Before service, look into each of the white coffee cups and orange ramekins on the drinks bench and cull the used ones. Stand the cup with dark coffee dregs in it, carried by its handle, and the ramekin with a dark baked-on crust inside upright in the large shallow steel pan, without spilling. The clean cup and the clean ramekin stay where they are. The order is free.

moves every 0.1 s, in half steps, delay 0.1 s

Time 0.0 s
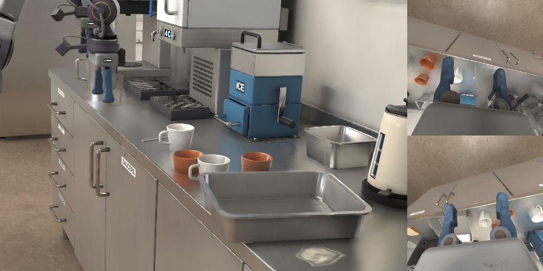C516 R450576579500600500458500591072e403494610 L426566662500600500458500591072e375499694

hold
Re496496493
Re488490481
Re484486471
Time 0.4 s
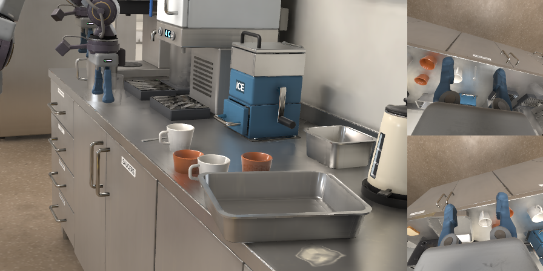C516 R450576579500600500458500591072e403494610 L426566662500600500458500591072e375499694

hold
hold
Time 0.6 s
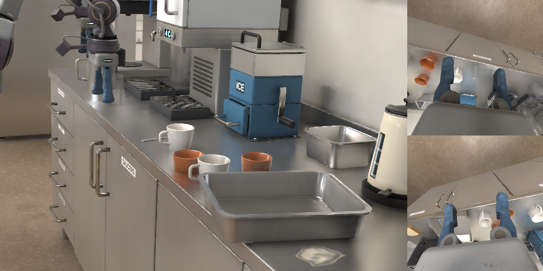C516 R450576579500600500458500591072e402493608 L426566662500600500458500591072e375499694

hold
hold
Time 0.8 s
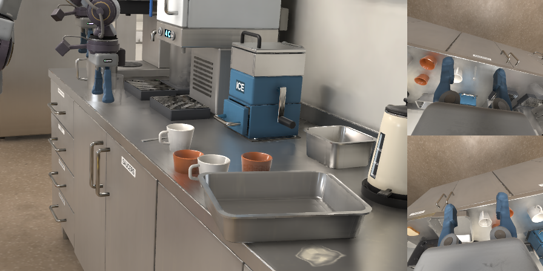C516 R450576579500600500458500591072e401493606 L426566662500600500458500591072e375499694

hold
B501499500
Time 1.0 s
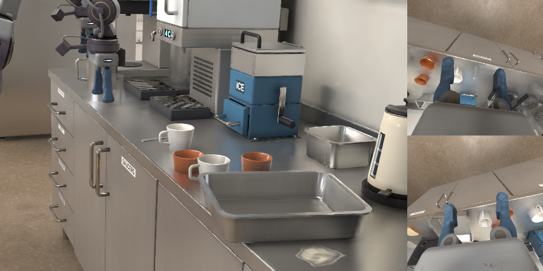C516 R450576579500600500458500591072e401493606 L426566662500600500458500591072e375499694

B507493500
B516484500
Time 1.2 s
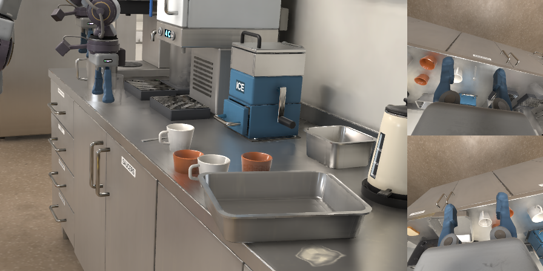C516 R451577579500600500458500591072e401493606 L426566662500600500458500591072e375499694

B526474500
B534466500
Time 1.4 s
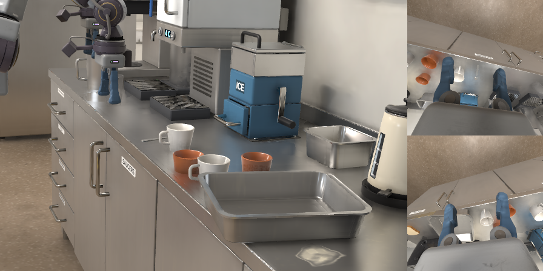C516 R456577577500600500458500591072e405493605 L431566660500600500458500591072e379499692

B540461500
B543457500
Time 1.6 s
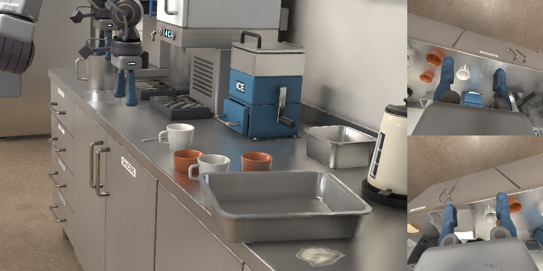C516 R469576572500600500458500591072e420493599 L445566655500600500458500591072e394499687

B545455500
B545456500
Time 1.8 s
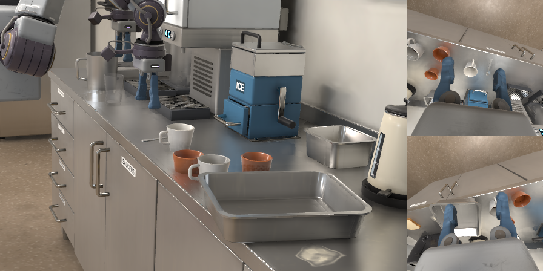C516 R482576567500600500458500591072e433493594 L457566650500600500458500591072e407499682

B542459500
B536464500
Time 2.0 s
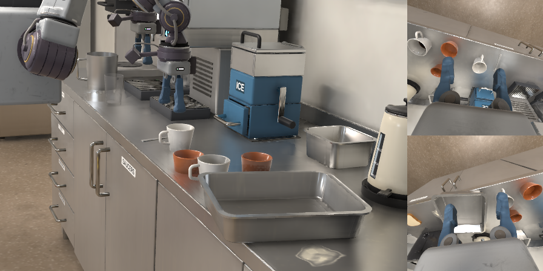C516 R495576563500600500458500591072e446493590 L470566646500600500458500591072e419499678

B529470500
B521479500
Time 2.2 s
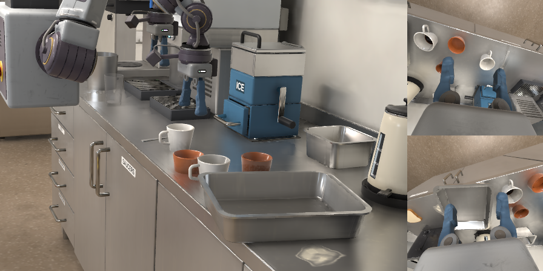C516 R504576559500600500458500591072e455493587 L479566642500600500458500591072e428499674

B512488500
hold
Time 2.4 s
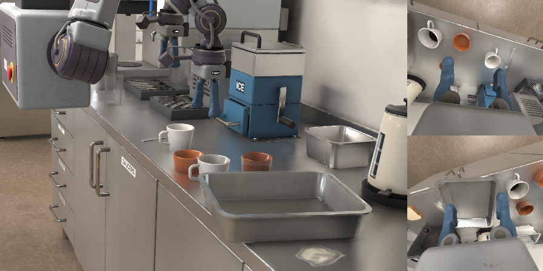C516 R508576558500600500458500591072e459493585 L483566641500600500458500591072e432499673

hold
hold
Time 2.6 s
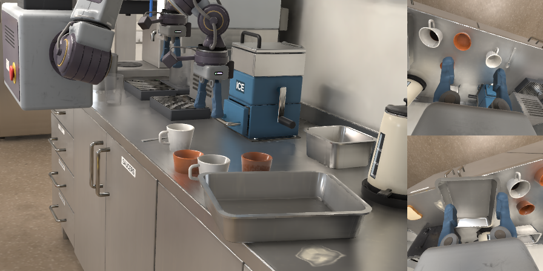C516 R507576558500600500458500591072e459493585 L483566641500600500458500591072e432499673

hold
hold
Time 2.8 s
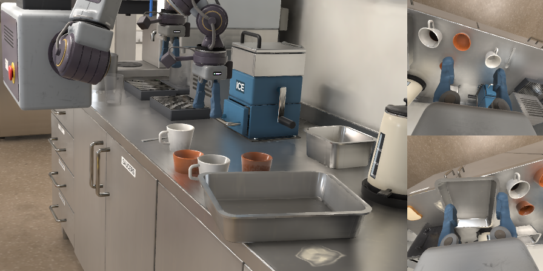C516 R507576558500600500458500591072e458493585 L483566641500600500458500591072e432499673

R507506513500498500460 L500508494498490504460
R516512529500494500460 L502518487495480510460
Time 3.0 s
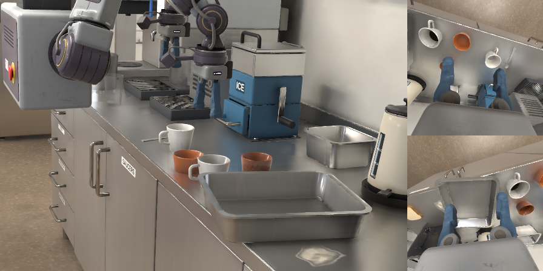C516 R507577558500600500458500591072e458493585 L483566641500600500457500590072e432499673

R531522554500490500460 L505532476490464515460
R541530574500486500500 L507544466486450521460
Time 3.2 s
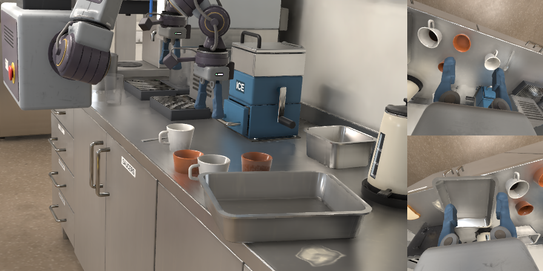C516 R509578562500600500456500590066e460493586 L483568639496600498450500587059e434501673

R550538590500482500460 L509552459481440523460
R556542598501480499500 L509556456478436523466
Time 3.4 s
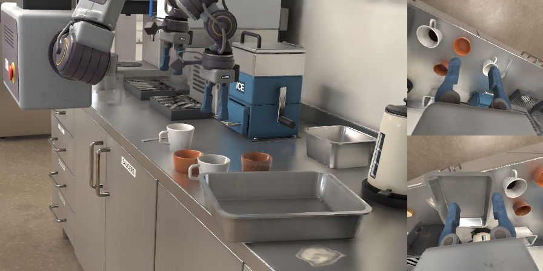C516 R512580566500600499453500588054e461494587 L483571637492600494441500581046e437503673

R558544604501480499500 L510556455474432522500
R560544608501480499500 L510558455472432520500
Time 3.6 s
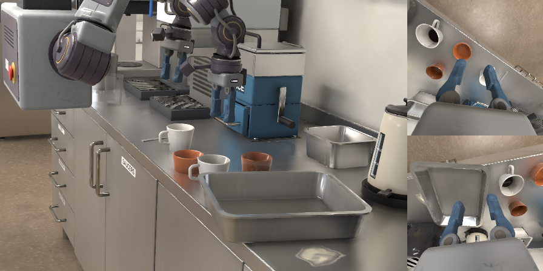C516 R517583574500600499448500586036e465496589 L484576633487598486427500569028e441507674

R561544610501480499500 L512556454471432519500
R559544611501478499500 L513556452468432516500
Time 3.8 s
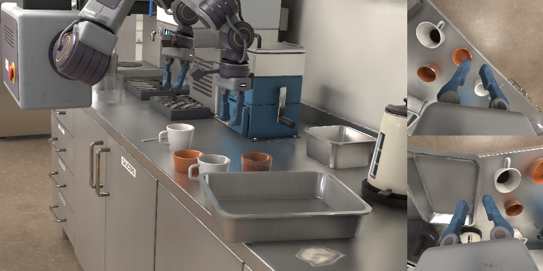C516 R523588584500600499443501582026e471500592 L485581629485595474414500550017e448515680

R561546610501478499500 L513556452467432511500
R560546608503478500500 L514556454464430509500
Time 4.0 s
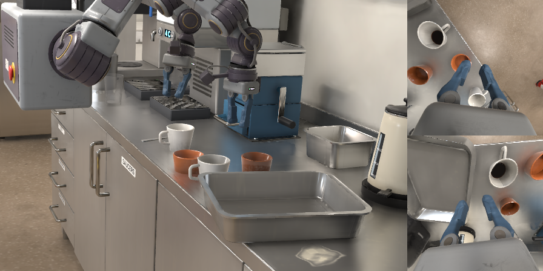C516 R527590591500600499439501579026e473502593 L486585626486593467407500538017e449519682

R560546608503478500500 L516556452464430506500
R560546608501480499500 L517556454465430503500
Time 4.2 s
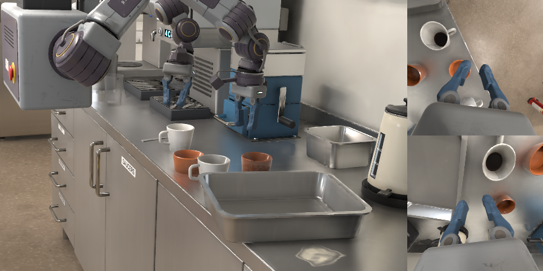C516 R533595601499600499433500574026e480508596 L487591621493588454401500515017e452529690

R561546610503480497500 L519556455463430499500
R560546608503480497500 L519554455463432496500
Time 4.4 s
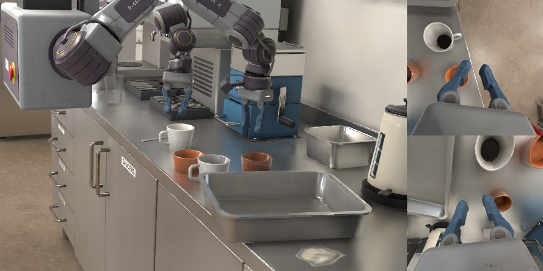C516 R536597608499600499430500572026e482510597 L488594619499585447400500501017e453533692

R558546604501480499500 L519556455465432492500
R554550597501482499500 L520558457465432489500
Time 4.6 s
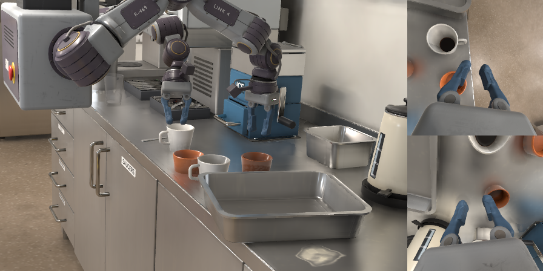C516 R542602618499600500425500566026e489520599 L490600614513578439402500478017e453544697

R546556582501484499500 L522562456468430486500
R537562567503486497500 L523566457469432485500e502606496
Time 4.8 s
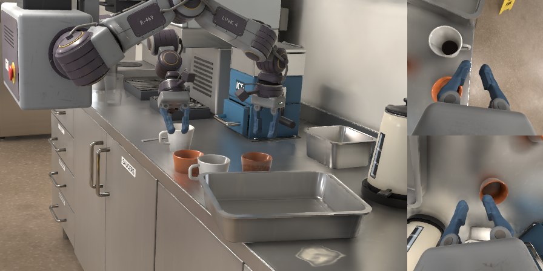C516 R546606625499600499422500563026e493528600 L492605611527572436408500461017e454551698

R525566545 L523570457475444485500e502604482
R516566523 L523572463481458488500
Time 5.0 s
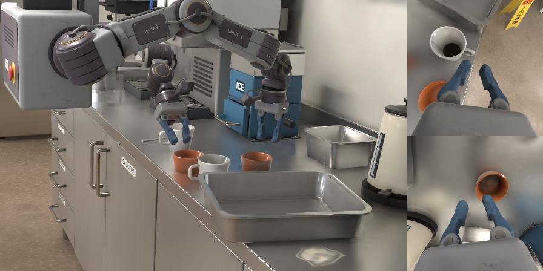C516 R549611630499600500420499560026e496535600 L494610607541566437416500446017e454559697

R507558510 L520566471
R504546504 L516554479
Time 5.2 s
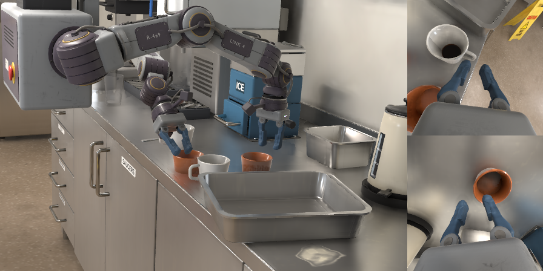C516 R549615631499600500420499560026e496538601 L495614605546563438420499440017e454563696

R501528501 L510534488
hold
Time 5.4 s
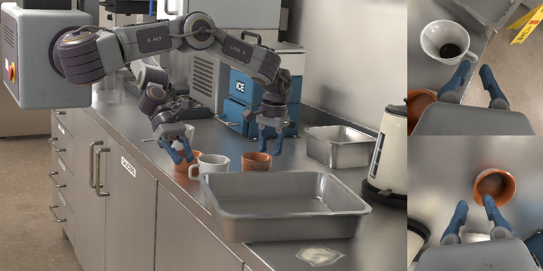C516 R549618631500600500420500560026e497541601 L496619603549562438422499438017e454567694

R501506499
hold
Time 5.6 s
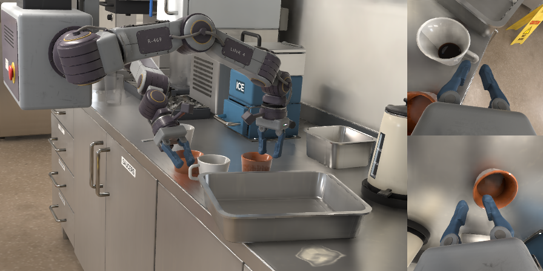C516 R549619631500600500420500560026e497542601 L497620603549562438422500437017e454569693

hold
hold
L500502500
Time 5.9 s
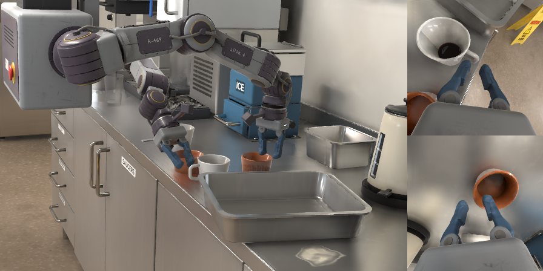C516 R550620631500600500420500560026e497542601 L497620603549562439422500437017e454569693

R500504500 L500504497
R499510501 L503506494
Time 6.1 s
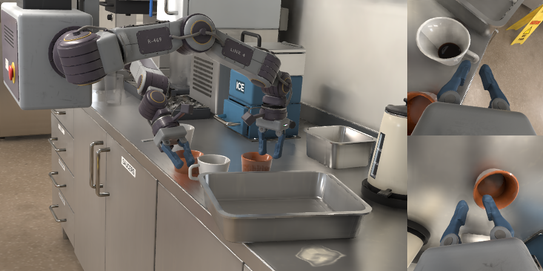C516 R550620631500600500420500560026e497542601 L497620603549562439422500437017e454569693

R500514503 L505508493
R500514503 L506508492
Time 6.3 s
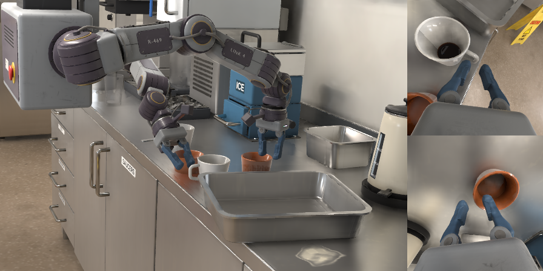C516 R549621631500600500420500560026e497543601 L497621602549562439422500437017e454569692

R500514503 L505510493500502500500
R499516501 L506508492
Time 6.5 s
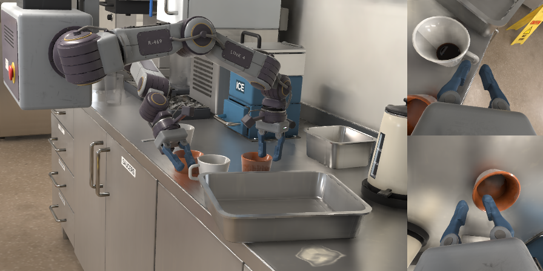C516 R550622631500600500420500560026e497544601 L498621601549562438422500438017e454570691

R499516501 L506510492
R500516500 L506508492
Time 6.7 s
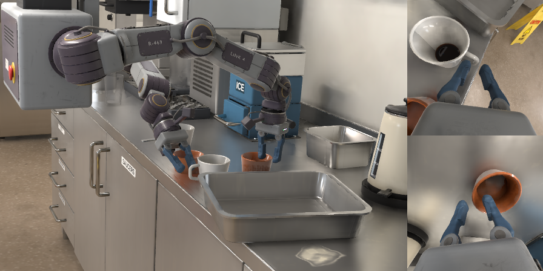C516 R549623631500600500420500560026e497544601 L498622601549562438422500438017e454570691

R500516500 L506508492
R500516500 L506508492
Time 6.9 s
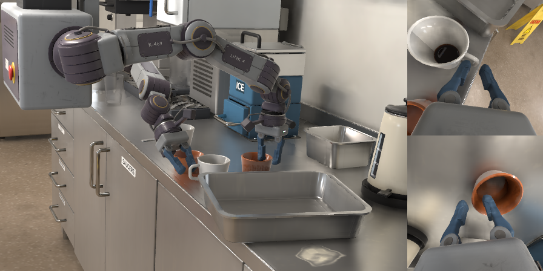C516 R549624631500600500420500560026e497545601 L498623600549562438421500438017e455570690

R500516500 L506508492
R500516500 L506508492
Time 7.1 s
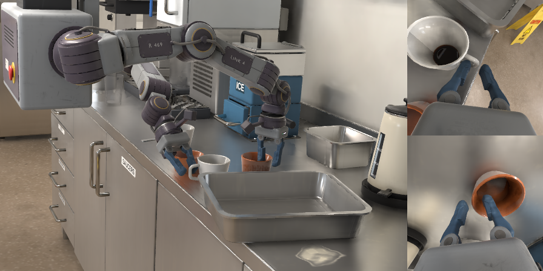C516 R549626631500600500420500560026e498546601 L499624599549562438421500438017e455571689

R500514500 L507508493
R500514500 L507508493
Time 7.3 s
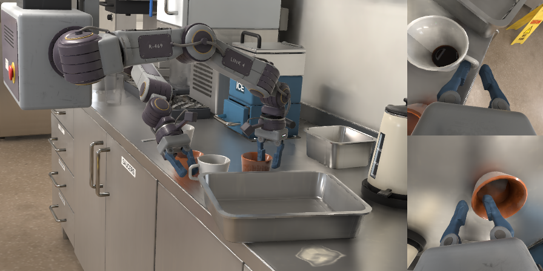C516 R549627631500600500420500560026e498547601 L500624599549562438422500438017e455571688

R500516500 L506508492
hold
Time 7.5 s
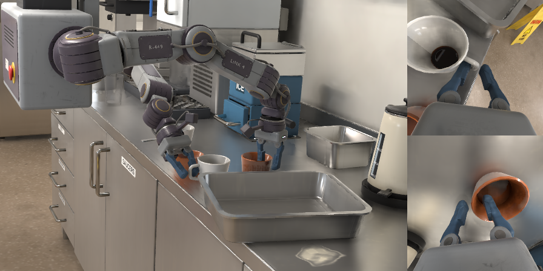C516 R549628631500600500420500560026e498548601 L500625598549562438422500438017e455572687

hold
hold
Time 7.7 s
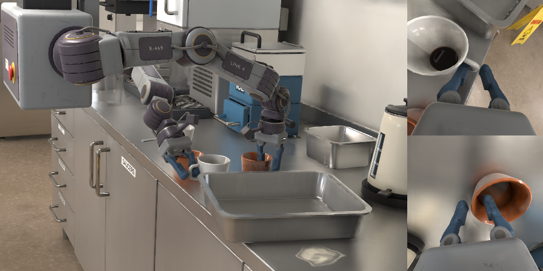C516 R549629631500600500420500560026e498549601 L500625598549562438422500438017e455572687

hold
R500500500500500500474 L500500500500500500483
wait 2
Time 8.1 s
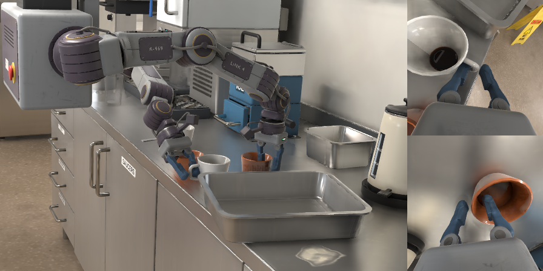C516 R549629631500600500420500560026e498549601 L500625598549562438422500438017e455572687

hold
hold
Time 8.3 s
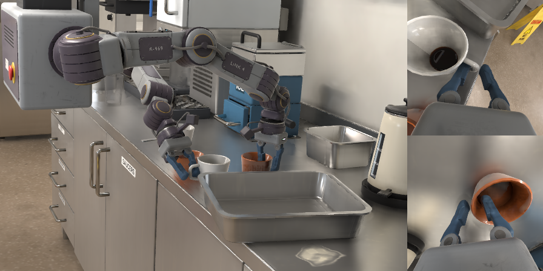C516 R549629631500600500420500560013e498549601 L500625598549562438422500438015e455572687

hold
hold
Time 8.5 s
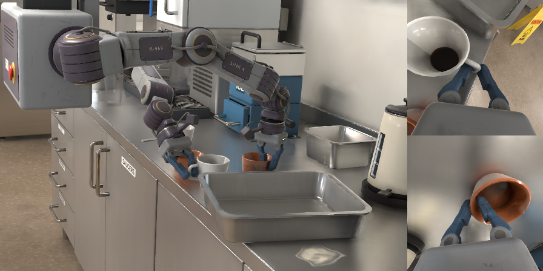C516 R549629631500600500420500560003e498549601 L500625598549562438422500438008e455572687

hold
hold
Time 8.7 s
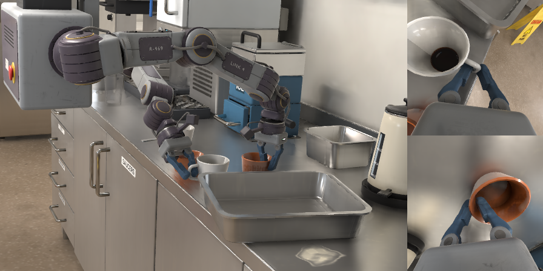C516 R549629631500600500420500560003e498549601 L500625598549562438422500438007e455572687

hold
R500496500501500504500 L500496500502500496500
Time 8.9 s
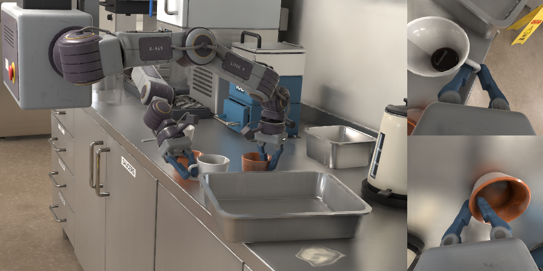C516 R549629631500600500420500560002e498549601 L500625598549562438421500438007e455572687

R500484500507500510500 L500484500506500489500
R500470500511500515500 L500470500509500481500
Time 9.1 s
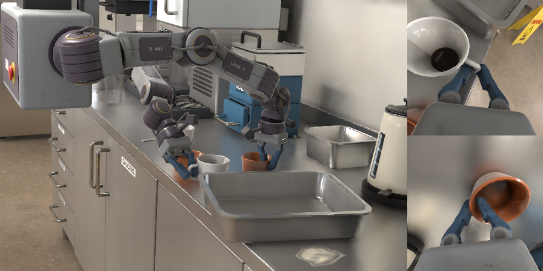C516 R549628631498600501420498560002e499549600 L500625598550561439422502438007e455572687

R500456500512500516500 L501454499511500476500
R500440500511500515500 L503440500508500479500
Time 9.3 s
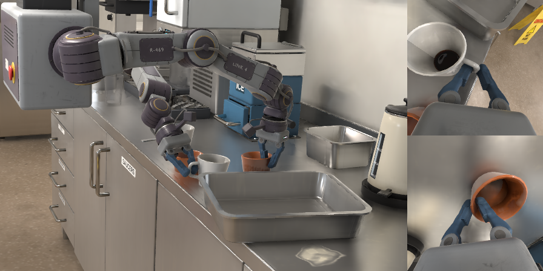C516 R549626631495600504420494560002e499549599 L500623598553560440422507438007e456571687

R501422501 L503422500
R501412501 L501412501
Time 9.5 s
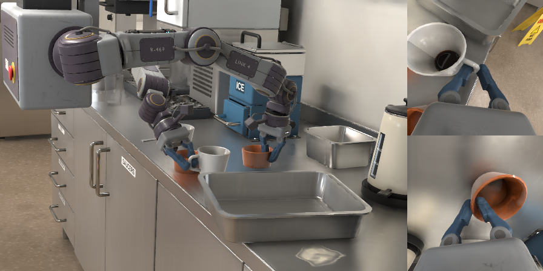C516 R549622631492599507420489560002e500548597 L500618598556559441422513438007e456569687

R500412500 L500410500
R499422499 L500422500501500499500
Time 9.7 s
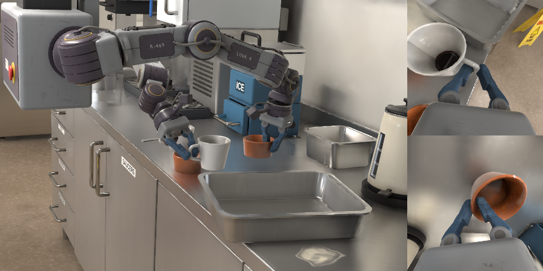C516 R549613631490599508421488559002e500542596 L500609598557558441422514438007e457563688

R497438500 L500440500
R499458501 L501458499
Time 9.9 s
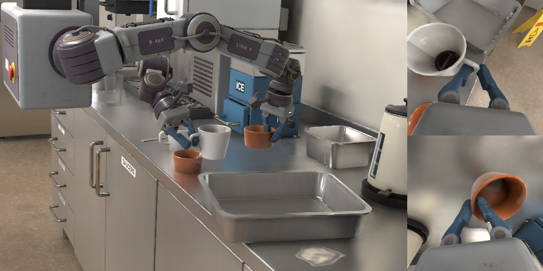C516 R549607631490599508420488559002e499538595 L500604598557558442422514438007e458559688

R500476500
hold
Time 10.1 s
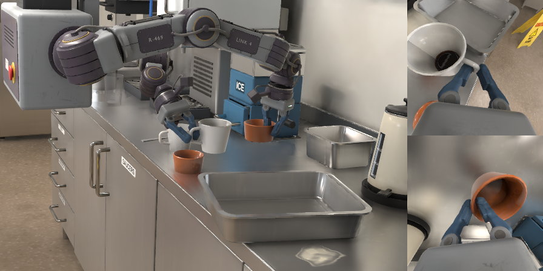C516 R549605631490599508420488559002e499537595 L500601598557558442422514439007e458558688

hold
L501498501
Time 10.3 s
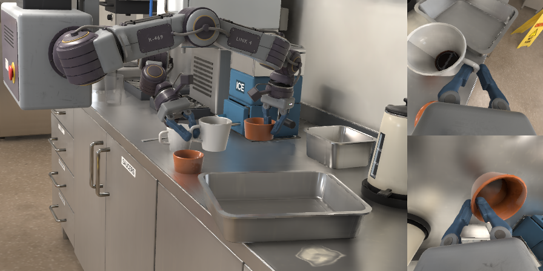C516 R549605631490599508420487559002e499537595 L500601598557558442422514439007e458558688

hold
hold
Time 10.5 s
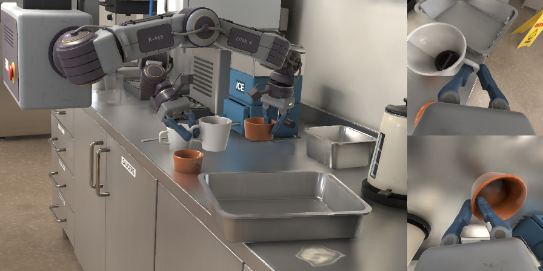C516 R549604631490599508420488559002e499537595 L500601598557558442422514439007e458557688

hold
hold
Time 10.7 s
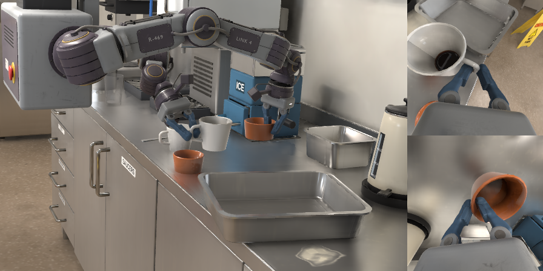C516 R549604631490599508421488559002e499537595 L501601598557558442422514439007e458557688

B502496492
B507487476
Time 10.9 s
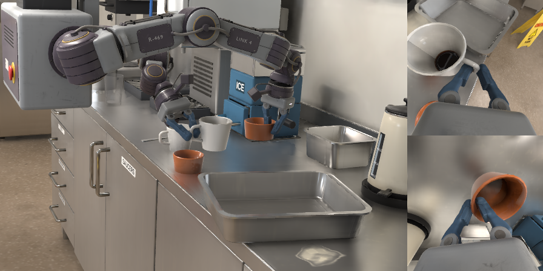C516 R549605630490599508421487560002e500537594 L501601597556558441422514439007e459557687

R503498497 B513476459
R504498496501500501500 B517467445
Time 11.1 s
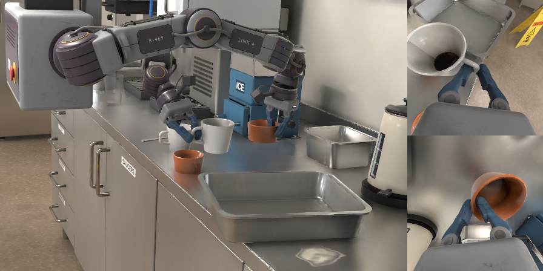C516 R553605623490599508423488563002e501537591 L502601592554558439420514442007e462557685

B519463436
B520461433
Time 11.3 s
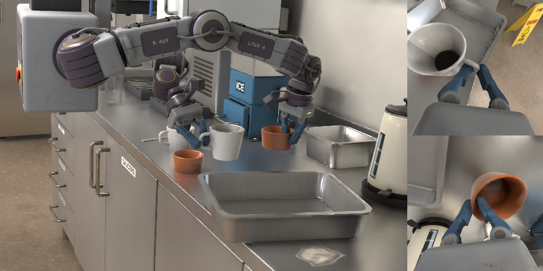C516 R560604605491599509429487569002e505537579 L507601578549558435415514449007e473557676

B519463437
B517469446
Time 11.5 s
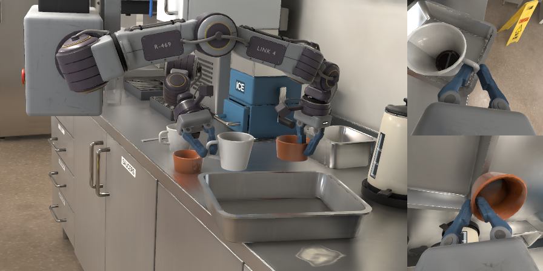C516 R567604579492599511438487577002e510537556 L512601559540558429409514460007e493557657

B512477459
B507487476
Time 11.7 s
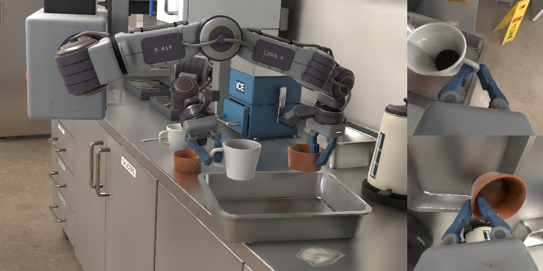C516 R570604565493599511443487581002e511537546 L513601549535558427407514466007e501557648

hold
R498500504
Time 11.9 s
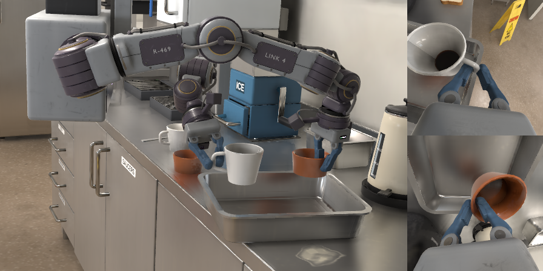C516 R570604561493599511445487582002e511537544 L513601546534558426406514468007e502557646

hold
hold
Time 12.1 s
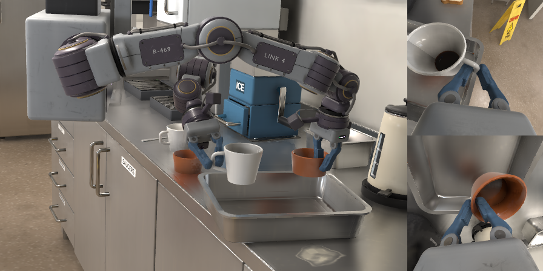C516 R570605563493599511444487582002e511537544 L513601547534558426406514468007e502557646

hold
hold
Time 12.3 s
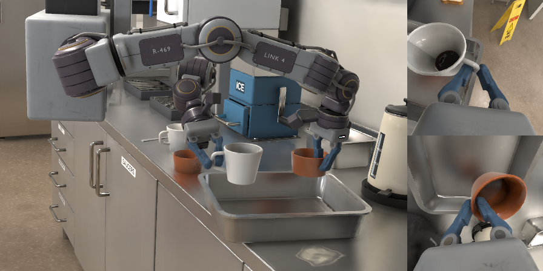C516 R570605563493599511444487582002e511537544 L513601547534558426407514467007e502557646

hold
hold
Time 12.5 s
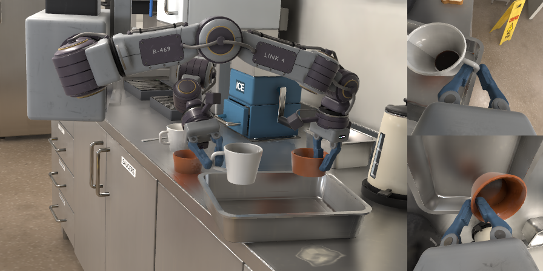C516 R570605563493599511444487582002e511537544 L513601547534558426406514467007e502557646

hold
hold
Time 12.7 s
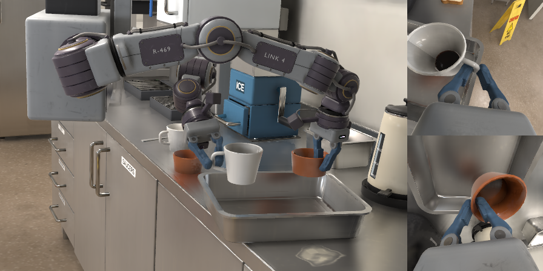C516 R570604563493599511444487582002e511537544 L513601547534558426406514468007e502557646

hold
hold
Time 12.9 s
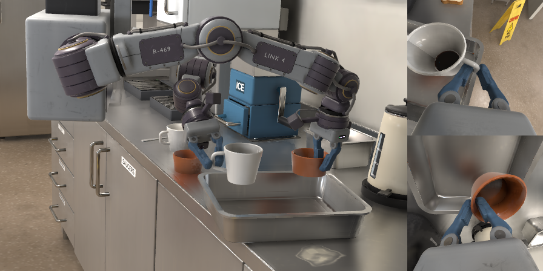C516 R570605563493599511445487582002e511537544 L513601547534558426406514468007e502557646

hold
hold
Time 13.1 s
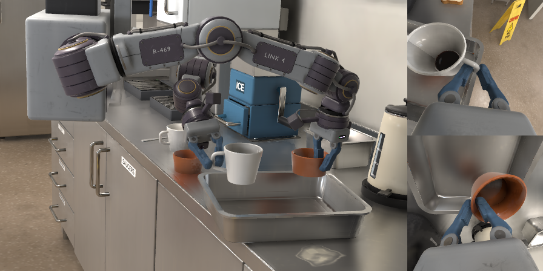C516 R570605563493599511445487582002e511537544 L513601547534558426406514468007e502557646

hold
R502500493500494500500 L506500500500506500500
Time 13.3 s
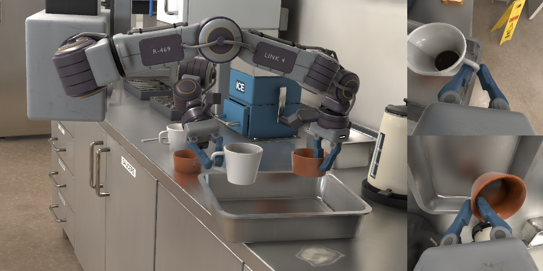C516 R570605563493599511445487582002e511537544 L513601547534558426406514468007e502557646

R503500483500488500500 L514500501500514503500
R507500469499478499500 L528500501500526503500
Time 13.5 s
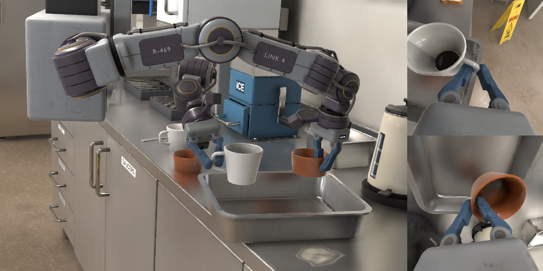C516 R570605562492599511442487581002e511537544 L513601547532558425406514470007e502557647

R509502456499470499500 L540498502498536504500
R510508449497464500500 L545500502498544504500
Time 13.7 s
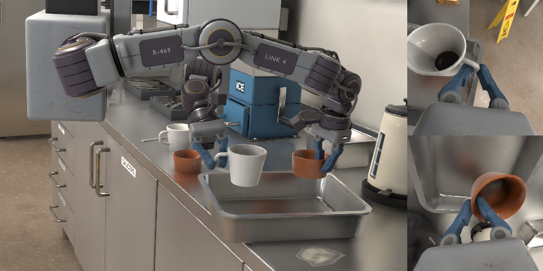C516 R570605560492599510439487578002e511538543 L515601547527559424404513476007e502557648

R509516445496460498500 L549504503498546504500
R509538451496464498500 L551518505498548504500
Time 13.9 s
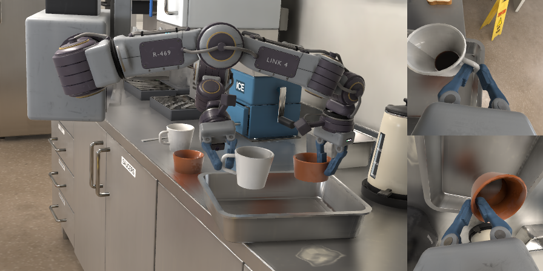C516 R571606555491599508429488569002e512541541 L520602547514559421401511491007e502557649

R507558461497472497500 L548536505497544503500
R505574476499482499500 L535558506499534501500
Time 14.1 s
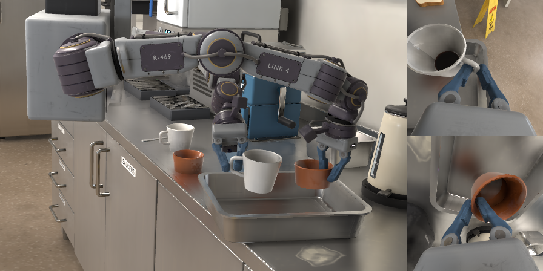C516 R572608552491599507424489564002e512542540 L523603547505559420400510501007e502557648

R502580487 L520574504497520500500
R502576496 L508582503
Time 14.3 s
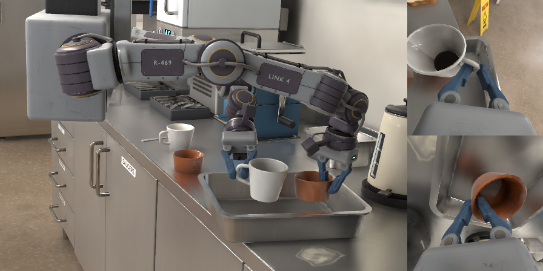C516 R572614550491599506421489560002e513547539 L525608547497559419401509510007e502558645

R501568499 L504582502
R501552499 L500568500
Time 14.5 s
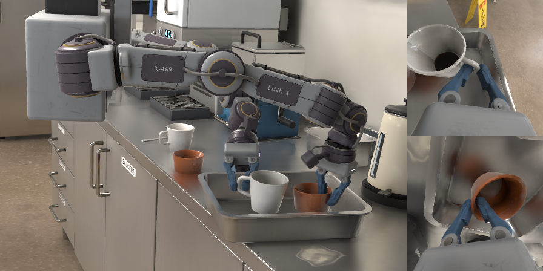C516 R572620550491599506420489560002e513552539 L526614548495558419401509513007e501562643

R500538500 L500552500501500499500
R500528500 L500536500
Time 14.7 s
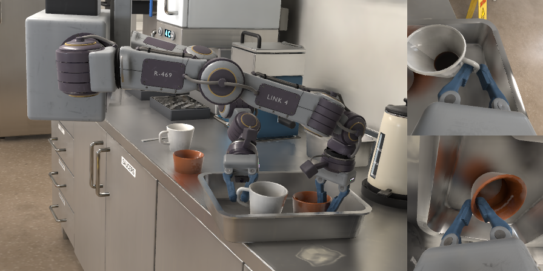C516 R572624549491599506420490560002e513556539 L526620548495558419401509513007e501565642

R501520501 L500526500
R501514501 L500516500
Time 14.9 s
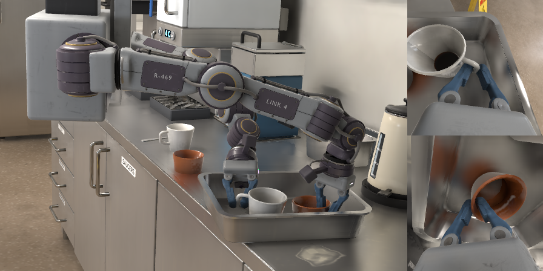C516 R572627549491599506420490560002e513558539 L526623548495559419401509513007e500567641

hold
L501504501500500500500
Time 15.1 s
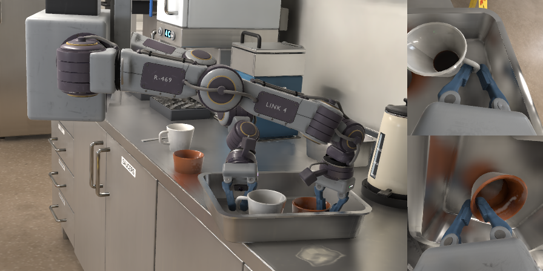C516 R572628550491599506420489560002e513559539 L526624548495559419401509513007e500568641

hold
hold
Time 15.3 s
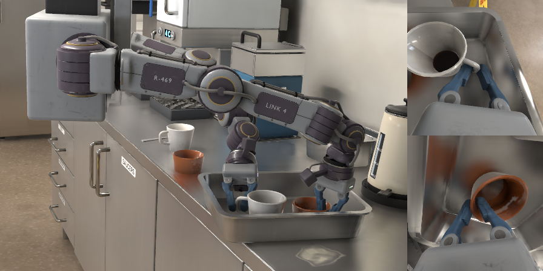C516 R572628550491599506420490559002e513560539 L526624548495558419401509513007e500568641

L500500500
hold
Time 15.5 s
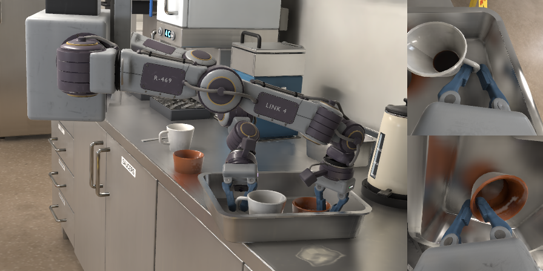C516 R572628550491599506420490559002e513560539 L526624548495558419401509513007e500568641

hold
hold
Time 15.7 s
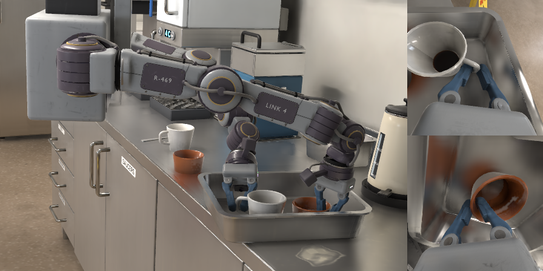C516 R572628550491599506420490559002e513560539 L526624548495558419401509513007e500568641

hold
hold
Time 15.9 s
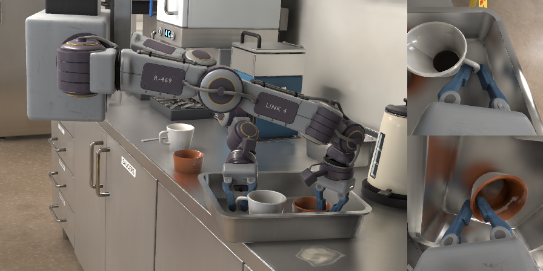C516 R572628550491599506420490560002e513560539 L526624548495559419401509513007e500568641

hold
hold
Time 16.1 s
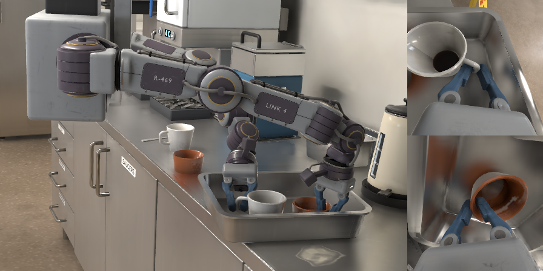C516 R572628550491599506420490560002e513560539 L526624548495559419401509513007e500568641

R500500500500500500521 L500500500500500500511
hold
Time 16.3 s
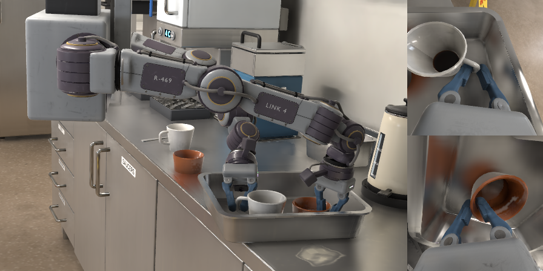C516 R572628550491599506420490560002e513560539 L526624548495559419401509513007e500568641

hold
hold
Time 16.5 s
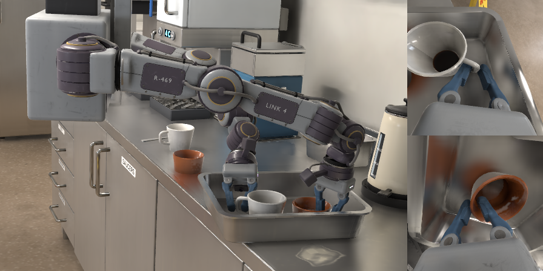C516 R572628550491599506420490559012e513560539 L526624548495559419401509513015e500568641

hold
hold
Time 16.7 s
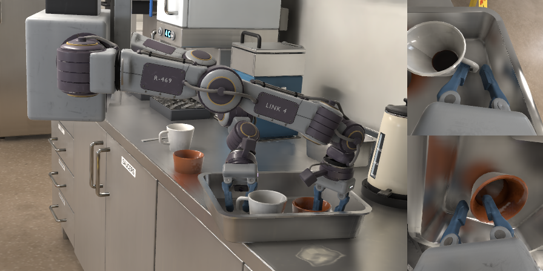C516 R572628550491599506420490560027e513560539 L526624548495559419401509513018e500568641

hold
R501490499 L501500507
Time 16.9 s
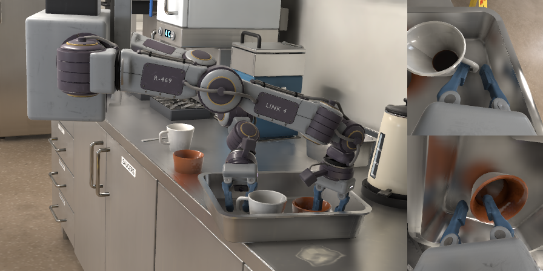C516 R572628550491599506420490560027e513560539 L526624548495559419401509513018e500568641

R501472499 L505498517
R503448497 L507488531
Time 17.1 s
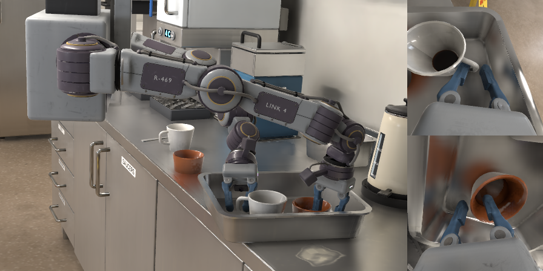C516 R572627549491599506420490559027e513559539 L526624549495559419401509513018e500568642

R500428497 L508472541
R492410497 L508448553
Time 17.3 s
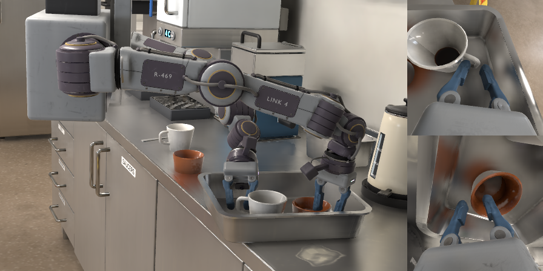C516 R572622549492599506420490560027e513554539 L527622551495559419401509513018e501567645

R480392496 L506424563
R472382496 L505410567
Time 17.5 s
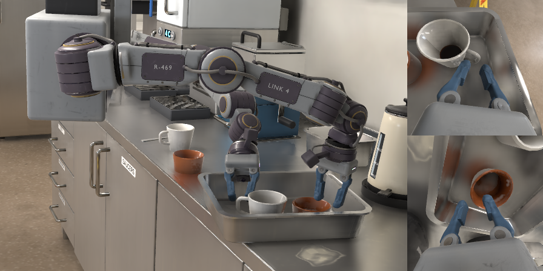C516 R572616549492599506420490559027e513550539 L527619555495559419401509513018e501565647

R465380494 L505404567
R468394495 L502418558
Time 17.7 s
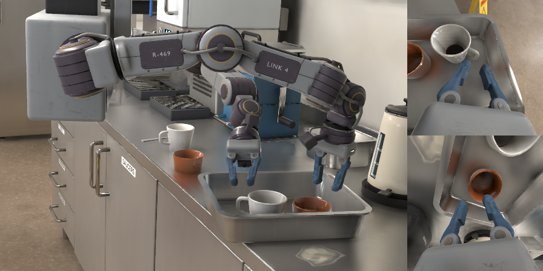C516 R569604549492600506420490560027e511536540 L528610562495559419401509512018e501559656

R472416496 L503434544
R482444498 L502458528
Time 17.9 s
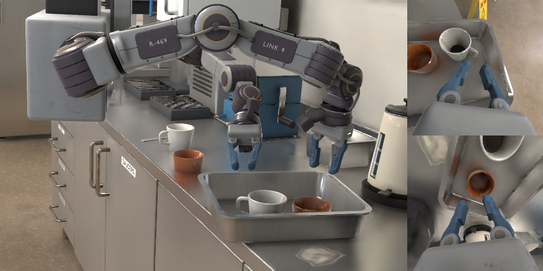C516 R567597548492600506420490560027e508529540 L528604566495559419401509513018e501555661

R489470500 L499476514
hold
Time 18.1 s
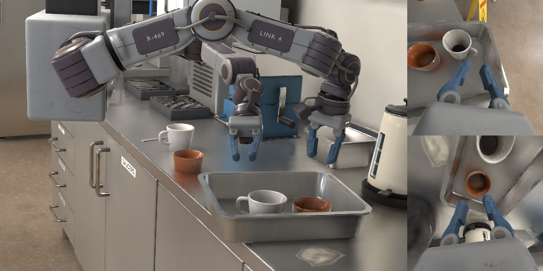C516 R566593548492600506420490560027e507527540 L529601567495558419401509513018e501553662

hold
hold
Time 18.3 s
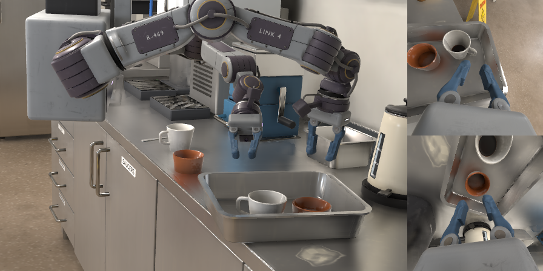C516 R566593548492599506420490560027e507527540 L528601567495558419401509513018e500553662

hold
hold
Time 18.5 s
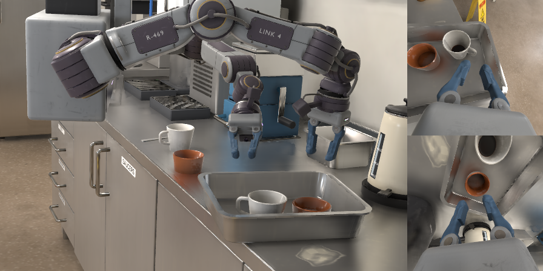C516 R566593548492599506420490560027e507527540 L528601567495558419401509513018e500553663

hold
hold
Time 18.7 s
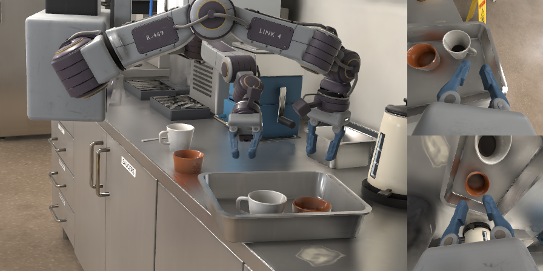C516 R565593548491599506420490560027e507527540 L528601567495559419401509513018e500553663

hold
hold
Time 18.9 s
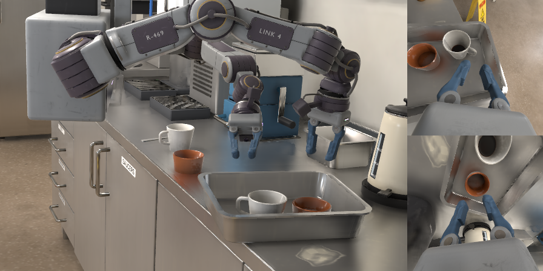C516 R565593548491599506420490560027e507527540 L528601567495559419401509513018e500553663

hold
hold
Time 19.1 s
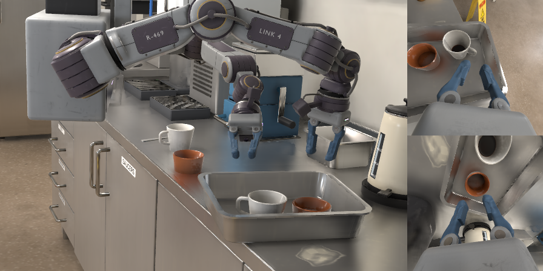C516 R565593548491599506420490560027e507527540 L528601567495559419401509513018e500553662

hold
hold
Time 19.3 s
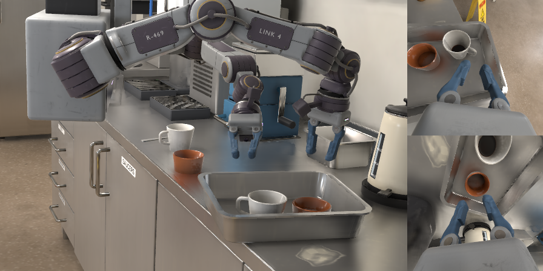C516 R565593548491599506420490560027e507527540 L528601567495559419401509513018e500553662

hold
hold
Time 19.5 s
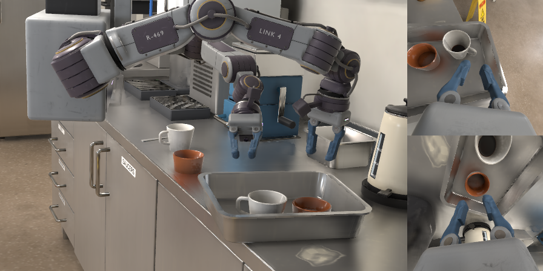C516 R565593548491599506420490560027e507527540 L528601567495559419401509513018e500553662

hold
hold
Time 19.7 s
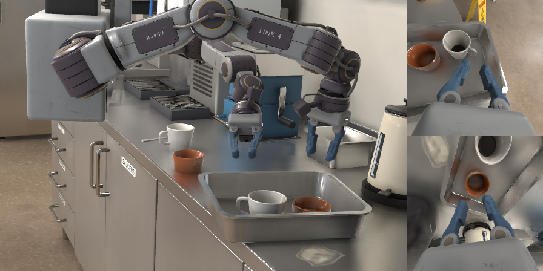C516 R565593548491599506420490560027e507527540 L528601567495559419401509513018e500553662

done
